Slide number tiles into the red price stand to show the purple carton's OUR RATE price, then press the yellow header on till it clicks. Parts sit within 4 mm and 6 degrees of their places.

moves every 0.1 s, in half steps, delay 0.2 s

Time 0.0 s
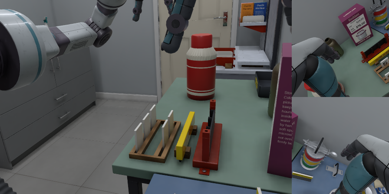C521 R525517320500600500590500457119t521486652i530630654m506630655e423504257 L508514470501600500410501543119t521514652i530370654m506370654e439533557

hold
R497506514t500503501i500497501m500496500
R493516538500498500500t500507501i500493501m500493500
R490528562t500510501i500490501m500490500
R487534576500498500500t500510500i500490500m500490500
R487538582500496500500t500510500i500491500m500489500e530502525
R487538582500496500500t500510500i500490500m500489500
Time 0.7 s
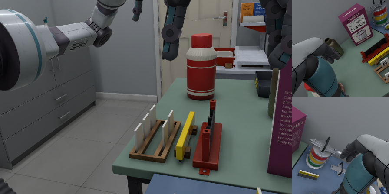C521 R522522332500600500591500458102t522497653i530618655m506620654e427505261 L508514470501600500410500543119t521514652i530370654m506370654e439533557

R484536583500496500500t500511500i500490500m500489500
R484538583502496501500t500511500i500490500m500490500
R487540582502494501500t500511500i500490500m500490500
R488540580t500510500i500490500m500489500e538508538
R486542580499496502500t500510500i500489500m500489500e537504540
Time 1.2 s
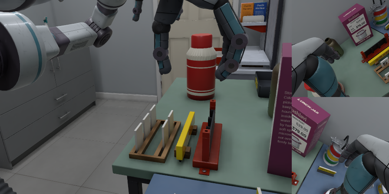C521 R518533355500600500593500462069t521514653i530602655m506602655e436508269 L508514470501600500410500543119t521514652i530370654m506370654e440533557

R485542582500494500500t500509500i500489500m500489500e537508540
R485542582t500509500i500489500m500489500
R486544580500496500500t500509500i500494500m500489500
R486546578500496500500t500510500i500494500m500495500e529488546
R486548578502496501500t500499500i500497500m500499500e524472546
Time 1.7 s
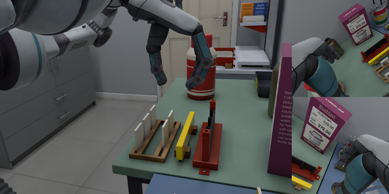C521 R514544377500600499594499466037t521528653i530586655m506584655e447510281 L508514470501600500410500543119t521514652i530370654m506370654e439533557

R487548576502496501500t501509498i500489498m500496499e528490548
R488552572500496500500t500501500i500498500m500498500
R489562564t500503500i500498500m500499500
R490572554t501514497i500492498m500495499
R493570538t500501500i500502500m500501500
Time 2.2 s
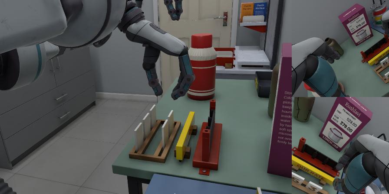C521 R510561398500600499595500469024t522535653i530579655m506581654e455510294 L508514470501600500410500543119t521514652i530370654m506370654e439533557

R495560520e511532510
R498538506t499493502i500506501m500503501e504518501
R499516502e501506498
R500502500
hold
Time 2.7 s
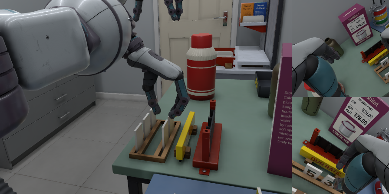C521 R509572402500600500595500469026t521535653i530581654m506581655e458517298 L508514470501600500410501543119t521514652i530370654m506370654e439533557

Rt500502500m500499500
R501514498t500505500i500497500m500495500
R501536498t500505500i500496500m500494500
R501544498501498498500t500506500i500495500m500494500
R501536498t500505500i500495500m500494500
R501524498t500505500i500495500m500494500
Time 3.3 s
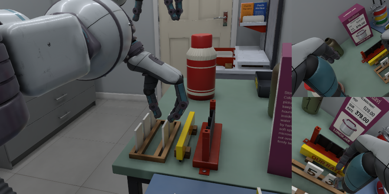C521 R510578402500600500595499469015t522540654i530577655m506575655e459521298 L508514470501600500410501543119t521514652i530370654m506370654e439533557

R500514500t500505500i500495500m500494500e500502500
R498508499t500505500i500495500m500494500
R498504499t500501500i500495500m500497500
R500502500i500495500m500500499
Rt500505498i500498499m500497498
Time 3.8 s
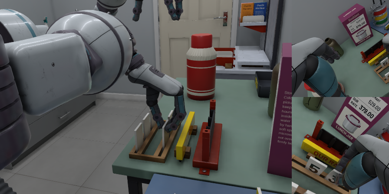C521 R509582402501600500595499470003t522545654i530569655m506568656e459522297 L508514470501600500410501543119t521514652i530370654m506370654e439533557

Rt501512497i500496498m500495498
R500488500t501516495i500493497m500494498
R500464500t501517495i500492497m500494498
R500434500t501516495m501493497e497464503
R502410501i499491497e494444504
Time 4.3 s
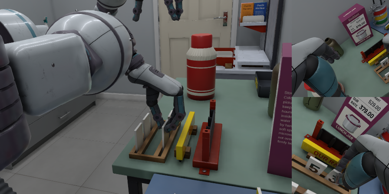C521 R510580402501600500595499470001t522547654i530569655m505568655e458521297 L508514470501600500410500543119t521514652i530370654m506370654e439533557

R522408510499500497500t501515495
R554424521
R582450532
R597474537501500498500e521484558
R602488537499500496500e517468563
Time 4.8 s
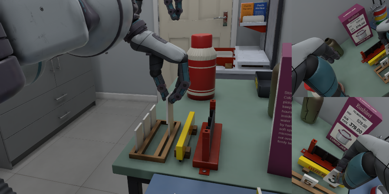C521 R517559405502600500595498470001t522547654i529569655m506568655e460510304 L508514470501600500410501543119t521514652i530370654m506370654e440533557

R600492536e512460563
R577508528e513490549
R545532515e509514522
R522536503501500496500
hold
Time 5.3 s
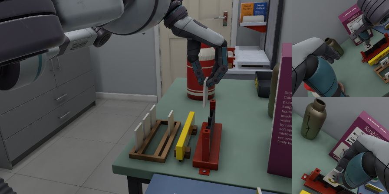C521 R541557414502600499595497470001t522547654i529569655m506568655e464506319 L508514470501600500410501543119t521514652i530370654m506370654e439533557

hold
hold
hold
R500502500
hold
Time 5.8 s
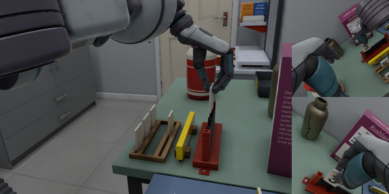C521 R543561414504600499595496470001t522547654i529569655m506568655e464507319 L508514470501600500410501543119t521514652i530370654m506370654e439533557

R500502500
hold
hold
R500500500500498500500
R502504501498492499500
R504508501498488499500
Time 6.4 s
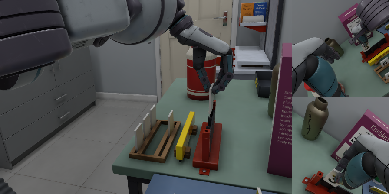C521 R543561414504600499595496470001t522547654i529569655m506568655e464507318 L508514470501600500410501543119t521514652i530370654m506370654e439533557

R502508501
R500508500500498500500
R500510500
R500510500
R502510501
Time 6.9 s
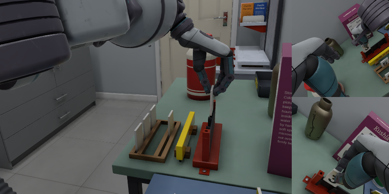C521 R543564414504600498597495476001t522547654i529569655m506568655e464509317 L508514470501600500410501543119t521514652i530370654m506370654e439533557

R502512501
hold
hold
hold
hold
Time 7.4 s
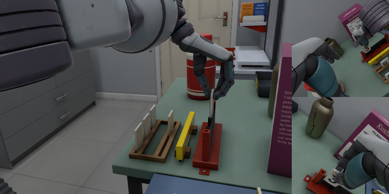C521 R544566414504600498597495476001t522547654i529569655m506568655e464510317 L508514470501600500410500543119t521514652i530370654m506370654e439533557

hold
R500498500
hold
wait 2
R500510500
R501522498
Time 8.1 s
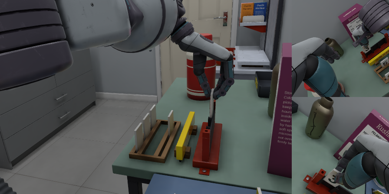C521 R544565414504600499597495475001t522547654i529569655m506568655e464510317 L508514470501600500410501543119t521514652i530370654m506370654e439533557

R501534498500498500500e501512496
R500540500t501511496i500493497m500496498
R500536500t500504499i500497499m500498499
R500530500t500499500i500501500m500501500
R500520500
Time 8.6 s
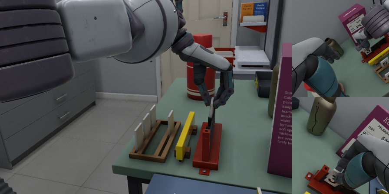C521 R544575414504600498597495476002t522546654i530569655m506568655e465514317 L508514470501600500410501543119t521514652i530370654m506370654e439533557

R500510500i500501500m500501500
R500504500t500499500i500501500m500501500
Rt500497500i500503500m500503500
Rt500494500i500506500m500507500
Rt500492499i500508499m500509499
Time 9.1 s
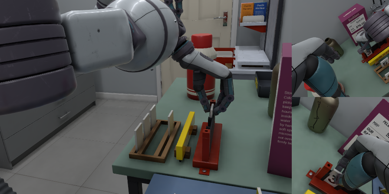C521 R544577414504600499597495476008t522543654i530572655m506571655e465516317 L508514470501600500410501543119t521514652i530370654m506370654e439533557

Rt500493499i500508499m500509499
R500496500i500505500
R498474499
R489454496499502502500e494468498
R460456488
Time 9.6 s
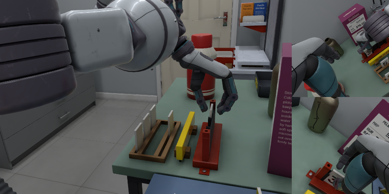C521 R544575414504600499597495476025t522536653i530581654m506581654e465515317 L508514470501600500410500543119t521514652i530370654m506370654e439533557

R431470479499504502500
R415488471501504503500
R411496470501504503500e479488449
R409502469501504503500e480488453
R407502470501504504500e477488454
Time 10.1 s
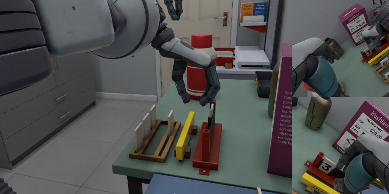C521 R526568408504600499596496473026t522535653i530581655m506581654e461509306 L508514470501600500410501543119t521514652i530370654m506370654e439533557

R407504470501504504500
R408504471499504504500
R410510474499504504500
R417518478e486502472
R441528488e494506487
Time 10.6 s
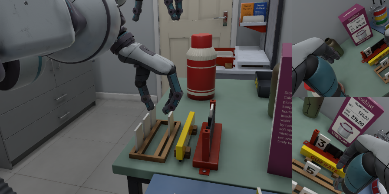C521 R498569400502600500595498470026t522535653i530581655m506581654e455508295 L508514470501600500410501543119t521514652i530370654m506370654e439533557

R465534499e503516499
R484524503e505514504
R496510501501502503500e501504503
hold
hold
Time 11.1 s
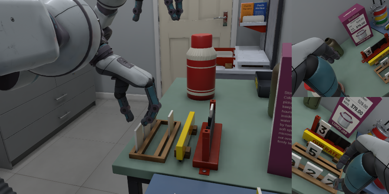C521 R491575399501600500595499469026t522535653i530581655m506581654e455510293 L508514470501600500410500543119t521514652i530370654m506370654e439533557

R499512502t500501500i500498500m500499500
R501524503t500504500i500495500m500495500
R502530501
R500528500t500503500i500495500m500495500
R500520500t500503500i500495500m500495500
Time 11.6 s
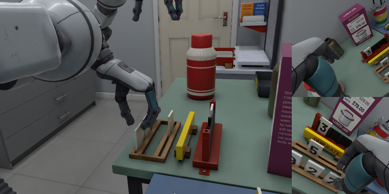C521 R491580399501600500595499469018t522539653i530577655m506577654e455513293 L508514470501600500410500543119t521514652i530370654m506370654e439533557

R500512500i500495500m500495500
R500506500t500503500i500495500m500495500
Rt500503500i500495500m500495500
Rt499503501i500494500m500495500
Rt499503501i500494500m500495500
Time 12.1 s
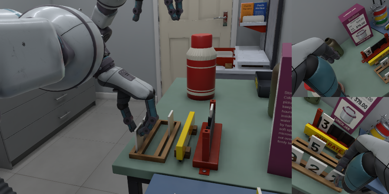C521 R491582399501600500595499469006t522543653i529569655m506569655e456515293 L508514470501600500410501543119t521514652i530370654m506370654e439533557

Rt499500500i500497500m500499500
Rt501506498i500497498m500499499
R500498500t501512496i500494497m500498498
R500482500t502515495i500492496m500496498
R500460500e495470503
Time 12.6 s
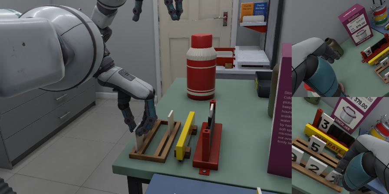C521 R491582399501600500595499469002t521545653i530566655m506567654e456515293 L508514470501600500410500543119t521514652i530370654m506370654e439533557

R498434499i499491497m500495498e491454501
R500416500i499490497e488452498
R515410501498498499500e489450502
R533418503e492460504
R560444503500500500500e499476510
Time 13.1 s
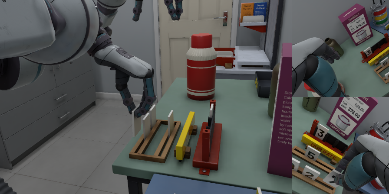C521 R493561399502600500595498470001t522545653i529566655m505567654e453504293 L508514470501600500410501543119t521514652i530370654m506370654e439533557

R585472504e506492515
R598492504501500498500e512504521
R601498502e514510522
R599498502499500496500e515510524
R599500502e516512527
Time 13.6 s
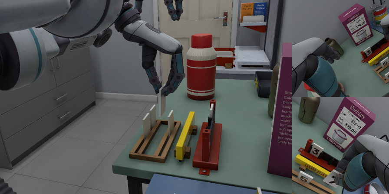C521 R517555400501600499595499469001t522545653i529566655m505567654e455502298 L508515470501600500410500543119t521514652i530370654m506370654e439533557

R597504501e518514529
R586516502501500496500e518518529
R559528501e511516517
R527536501e508522507
R509524499e503518497
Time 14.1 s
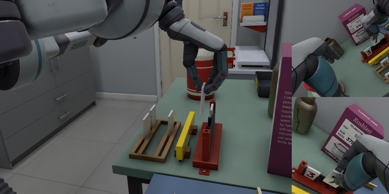C521 R538558401502600499595497469001t522545653i529566655m505567654e459505306 L508515470501600500410500543119t521514652i530370654m506370654e439533557

Re499506496
hold
R498502499
hold
hold
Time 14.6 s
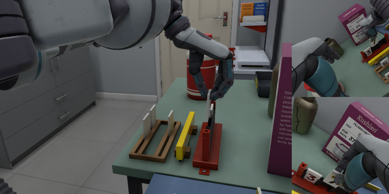C521 R539561401504600499595496469001t522545653i529566655m505567654e460507305 L508514470501600500410501543119t521514652i530370654m506370654e439533557

R502504501501500496500
R502508501500498494500
R502508501
R502508501501500498500
R500510500
R500512500
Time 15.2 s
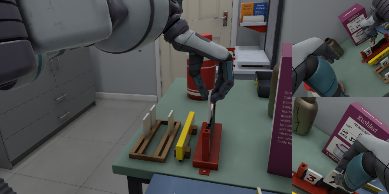C521 R539562401507600500595494470001t522545653i529566655m505567654e460508305 L508514470501600500410501543119t521514652i530370654m506370654e439533557

R500512500
R501510498
R501506498
hold
hold
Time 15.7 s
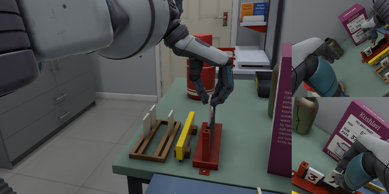C521 R539565401507600500595493470001t522545653i529566655m505567654e460510304 L508514470501600500410501543119t521514652i530370654m506370654e439533557

hold
R502510501
R502522501
R500534500
R500540500t501510497i500493497m501497499e501516496
R500538500t500503499i500497499m500499500
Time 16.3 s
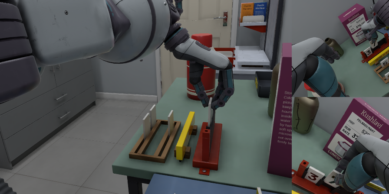C521 R540569401507600500595493470001t522545653i529566655m505567654e460513304 L508514470501600500410501543119t521514652i530370654m506370654e439533557

R500530500t500499500i500501500m499500500
R500518500m500501500
R500510500i500501500
R500504500t500499500i500501500m500502500
R500502500t500497500i500503500m500503500
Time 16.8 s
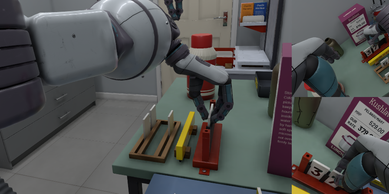C521 R540577401507600500595493470005t521543653i529568655m506568655e461516304 L508514470501600500410501543119t521514652i530370654m506370654e439533557

Rt500493500i500508500m500508500
Rt500491500i500512500m500511500
Rm500509500
R500496500t500497500
R497476501t500501500
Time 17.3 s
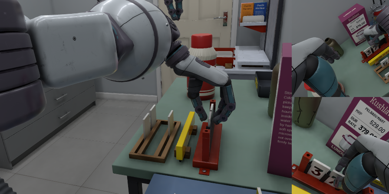C521 R540577401507600500595493470025t521534653i529579655m505579655e461516304 L508514470501600500410501543119t521514652i530370654m506370654e439533557

R492452506499500502500e497472503
R468452527e499464515
R440470552499500504500e506472527
R425488565501500504500e510484533
R422498567501500504500e512492538
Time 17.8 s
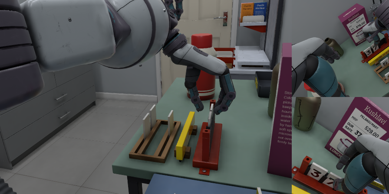C521 R533568406505600500595495470026t521535653i529581655m505581655e461510307 L508514470501600500410501543119t521514652i530370654m506370654e439533557

R423502565499502504500e514494541
R421502566498502506500e513494549
R421508566e515498549
R424514561501500504500e516502548
R443526544
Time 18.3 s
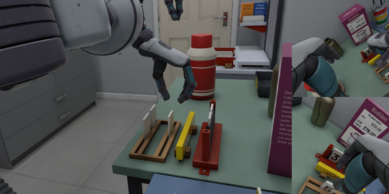C521 R511569424502600500595498469026t521535653i529581655m505581655e465509319 L508514470501600500410500543119t521514652i530370654m506370654e439533557

R463534523
R483526507
hold
R500500500
hold
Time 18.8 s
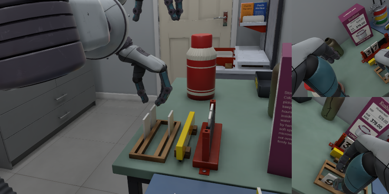C521 R501575430501600500595499469026t521535653i529581655m505581655e466512324 L508514470501600500410500543119t521514652i530370654m506370654e439533557

hold
hold
R502514501t500503500i500495500m500496500
R502526501t500505500i500493500m500494500
R502530501i500493499
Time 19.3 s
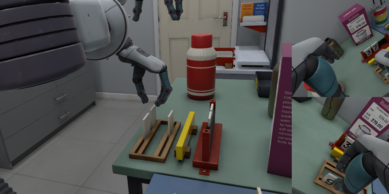C521 R502576431501600500595499469022t521537653i529578655m505579655e466512325 L508514470501600500410501543119t521514652i530370654m506370654e439533557

R502528501t500504500i500493499m500494499e502510501
R500520500t500504500i500494500m500494500e501506503
R500512500t500504500m500495500e501500504
R500508500t500504500i500495500m500495500e500500500
Rt500504500i500495500m500495500e500500500
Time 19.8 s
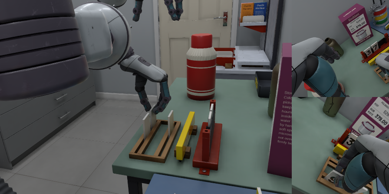C521 R502582431501600500595499469006t521543653i529569655m505570655e467515325 L508514470501600500410500543119t521514652i530370654m506370654e439533557

Rt500501500i500498500m500499500
Rt501505498i500496498m500499499
R500496500t501511496i500493497m501498498
R500478500t501514495i500491496m501496498
R500454500
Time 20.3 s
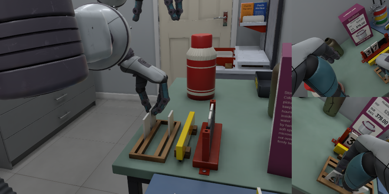C521 R502581431501600500595499469002t522545653i530567655m506568654e467515325 L508514470501600500410500543119t521514652i530370654m506370654e439533557

R498428499498500499500t501513496i500491496e492456499 Le498500499
R499410497m500495498e480410502
R513408481e474408485
R528418461501498498500e470428464
R547450436501500498500e472458446
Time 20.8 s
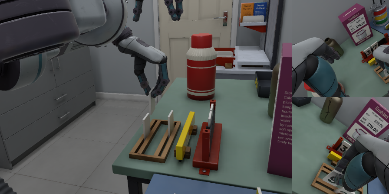C521 R504560428502600499595498469001t522545652i530566654m506568654e463499324 L508514470501600500410501543119t521514652i530370654m506370654e439533557

R559480421501500498500e477488437
R565498414e481510432
R565500414501500498500e479510436
R562498416
R562498416499500497500
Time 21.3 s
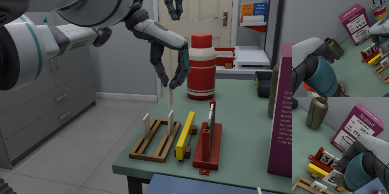C521 R520556406503600500595497469001t522545652i530566654m506568654e457495307 L508515470501600500410500543119t521514652i530370654m506370654e439533557

R562502416499500497500e480516447
R558510423e483516456
R541524448e491518471
R520536477
R506526496
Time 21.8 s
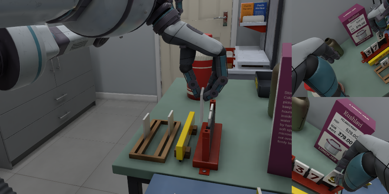C521 R534559388504600499595496469001t522545652i530566654m506568654e452500294 L508514469501600500410501543119t521514652i530370654m506370654e439533557

hold
hold
hold
R502504501496504501500
R503508503493508502500
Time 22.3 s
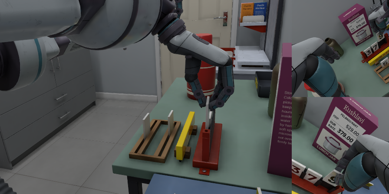C521 R535561387504600499595496469001t522545652i530566654m506568654e453502294 L508514470501600500410501543119t521514652i530370654m506370654e439533557

R501508504495506503500
R500508500
R501508498
R501510498
R500512500
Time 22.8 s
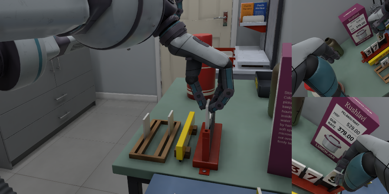C521 R535564388503600495594496466001t522545652i530566654m506568654e454502297 L508514470501600500410501543119t521514652i530370654m506370654e439533557

R500512500
R502508501t502513496i499491497
hold
hold
hold
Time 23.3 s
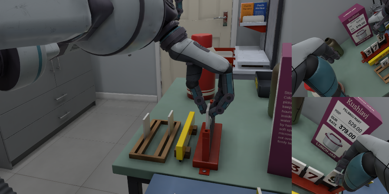C521 R535566388503600495594496466001t522545653i530567655m506568654e455503297 L508514470501600500410501543119t521514652i530370654m506370654e439533557

R500510500502498501500
R501522498503496499500e499512491
R501534498e500512494
R501538498t502510497i499493497m500496498
R500536500t501503499i500498499m500499499
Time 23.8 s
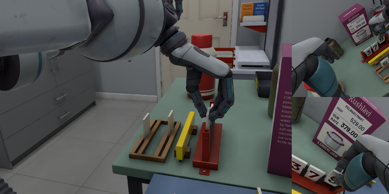C521 R535570387504600497595496468001t522545653i530566655m506567654e455505296 L508514470501600500410501543119t521514652i530370654m506370654e439533557

R500530500t500499500i500501500m500501500
R500520500
R500512500t500499500i500501500m500501500
Rm500501500
Rt500497500i500503500m500503500
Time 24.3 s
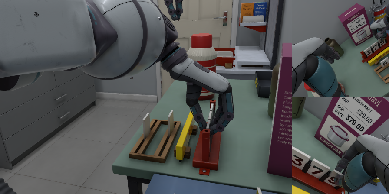C521 R535578387503600497594496468005t522543653i530568655m506569654e456509296 L508514470501600500410501543119t521514652i530370654m506370654e439533557

Rt500493500i500508500m500508500
Rt500490500i500512500m500511500
Rt500493500
R500496500t500500501i500502500m500501500
R497474503499500497500i500499500m500499500
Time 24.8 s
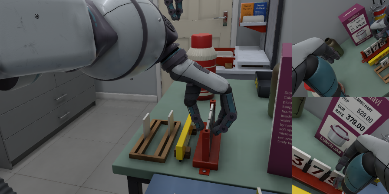C521 R535578387503600497595496468025t522534653i530580655m506580654e456509296 L508514470501600500410501543119t521514652i530370654m506370654e439533557

R492450510498500493500i500499500m500499500e492466499
R473452537498498489500t500501500e500462519
R450474566496498486500e509470535
R447512575496498486500
R457540566496500486500
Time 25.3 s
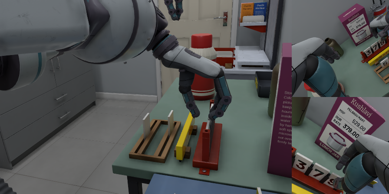C521 R530569395511599495594488469022t522537654i530579655m506579654e456503299 L508514469501600500410500543119t521514652i530370654m506370654e439533557

R472556539498500489500
R489554513498498493500e512524515
R498536499e505514504
Re502506501
hold
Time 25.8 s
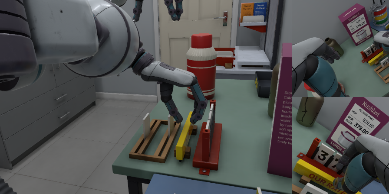C521 R524580404520598493593479470022t522537654i530579655m506579654e460507306 L508514470501600500410500543119t521514652i530370654m506370654e440533557

hold
hold
hold
R503500499
R503500499
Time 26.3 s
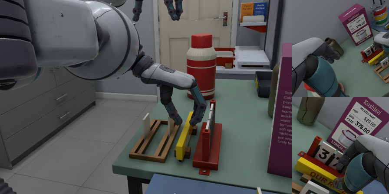C521 R523580404520598493593479470022t522537654i530579655m506579654e460507306 L508514470501600500410500543119t521514652i530370654m506370654e439533557

hold
hold
R500512500501500498500
R500526500
R500530500e504512506
R499526502t500503500i500498500m500498500
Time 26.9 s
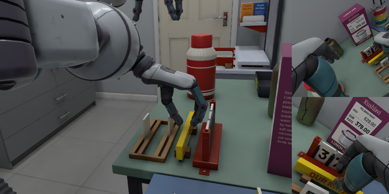C521 R524583404521598494593478470022t522537654i530579655m506579654e460509306 L508514470501600500410501543119t521514652i530370654m506370654e439533557

R499520502t500506500i500495500m500495500
R500514500t500506500i500494500m500495500
R501508498t500506500i500494500m500495500
Rt500502499i500499500m500499500
Rt500508497i500496498m500498499
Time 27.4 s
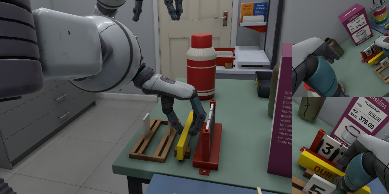C521 R524587404521598494593478470014t522541654i530574655m506575655e461512307 L508514470501600500410501543119t521514652i530370654m506370654e439533557

Rt501513496i499493497m500497498
R501500498t501516496i499491497m500496498
R501482498
R500458500e494474498
R500430500t501514495e490456499 Le503502499
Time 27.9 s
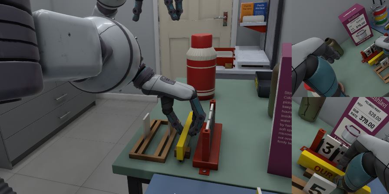C521 R524586404521598494593478470012t521542654i529574655m506574654e461511307 L508514470501600500410500543119t521514652i530370654m506370654e439533557

R500410500i500491497m501495498e486448497
R505400497e483446494
R519402494e484452497
R546434484e489474494
R569468477e498496499
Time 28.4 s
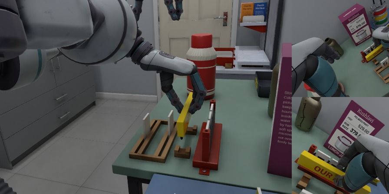C521 R525566404521598494593478470012t521542653i530573654m506574654e457498305 L508514470501600500410501543119t521514652i530370654m506370654e439533557

R564500479e503510499
R541518486
R516516495
R504504499
hold
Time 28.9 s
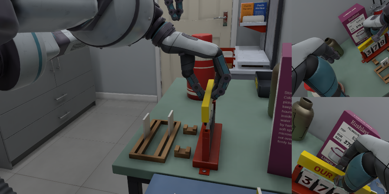C521 R538562399520598493593479470012t521542653i530573654m506574654e457500305 L508515470501600500410500543119t521514652i530370654m506370654e440533557

hold
hold
hold
R502504501503502505500
R502508501503504510500
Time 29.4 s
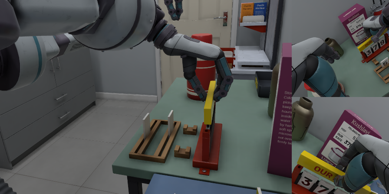C521 R538562399521598494593478470012t521542653i530573654m506574654e457500305 L508514470501600500410500543119t521514652i530370654m506370654e440533557

R502510501502504507500
R503506499
R501506498
R500506500
R500508500
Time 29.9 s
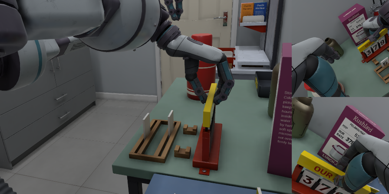C521 R539564399516599495593483468012t521542653i530573654m506574654e458502306 L508514470501600500410500543119t521514652i530370654m506370654e440533557

R500508500
hold
Rt502514496
hold
hold
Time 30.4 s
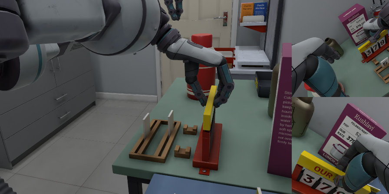C521 R539565399516599495593483468012t521542653i530573654m506574654e459503306 L508514470501600500410501543119t521514652i530370654m506370654e440533557

hold
R500504500t503518494i500490496m500494497
R500510500t504528489i500483493m500491496
R500518500t505534486i499479491m500489495e502506501
R500524500e502506501
R503532499e504512501
R503540499t504533486
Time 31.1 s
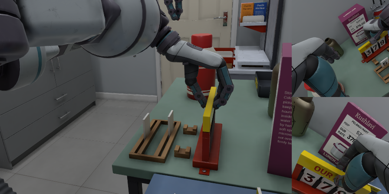C521 R538567400517598495593482468010t521543653i529573654m506574654e459503306 L507514470501600500410501543119t521514652i530370654m506370654e439533557

R503542499
R503544497
R505544497
R505542497
R505530497
R505518497
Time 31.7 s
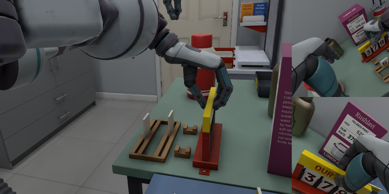C521 R538567400518598495593481468010t521545652i528574654m505575653e459504306 L507514470501600500410501543119t521514652i530370654m506370654e439533557

R505508497
R503500497
R503496497e499490504
R503492497
hold
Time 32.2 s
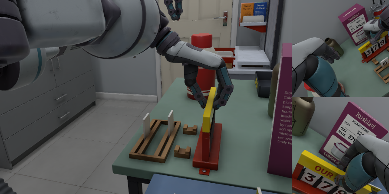C521 R538567400516599495593483468010t521544652i528573654m505574654e459503306 L508514470501600500410501543119t521514652i530370654m506370654e439533557

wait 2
R503498499t502517494i501489496m500495498
R501502498500500500500t499500500i500499500m500499500
Rt500499500i500501500m500501500
hold
Rt500500499i500501500m500501500
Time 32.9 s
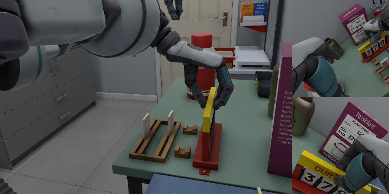C521 R538567399516599495593483468013t521542653i529574654m505575654e459503306 L508514470501600500410501543119t521514652i530370654m506370654e440533557

R501498498m500501500
R501478498t500496500i499505500m500505500
R497454501t500490500i500509500m500509500
R485432506t501486500i501512500m500511500e490460505
R469418511t501488500i501512500m500511500e484448503
R447424518t500491500i501511500m500510500e483450501
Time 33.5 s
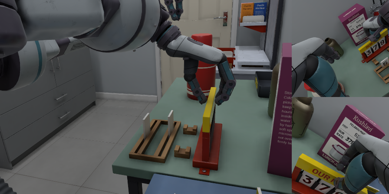C521 R537558400516599495593483468033t521531653i529584654m505585654e457498306 L508514470501600500410500543119t521514652i530370654m506370654e439533557

R431440523i501506500m500506500e485458501
R438456521
R454470516
R476486509
hold
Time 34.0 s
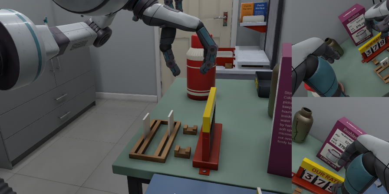C521 R523543404517598495593483468051t521523653i530594654m505594654e454488306 L508514470501600500410501543119t521514652i530370654m506370654e439533557

hold
hold
hold
hold
hold
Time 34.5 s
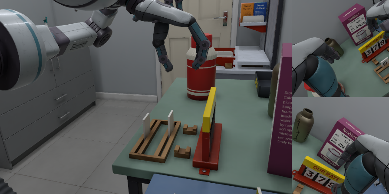C521 R522542405516599495593483468051t521522653i530594654m505594654e454488306 L508514470501600500410501543119t521514652i530370654m506370654e439533557

R499500502
hold
hold
hold
hold
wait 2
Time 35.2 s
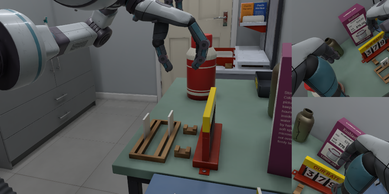C521 R521542405516599495593483468051t521522653i530594654m505594654e454488306 L508514470501600500410501543119t521514652i530370654m506370654e439533557

hold
hold
hold
hold
hold
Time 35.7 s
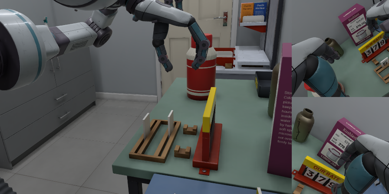C521 R521542405516599495593483468051t521522653i530594654m505594654e454488306 L508514470501600500410501543119t521514652i530370654m506370654e439533557

done
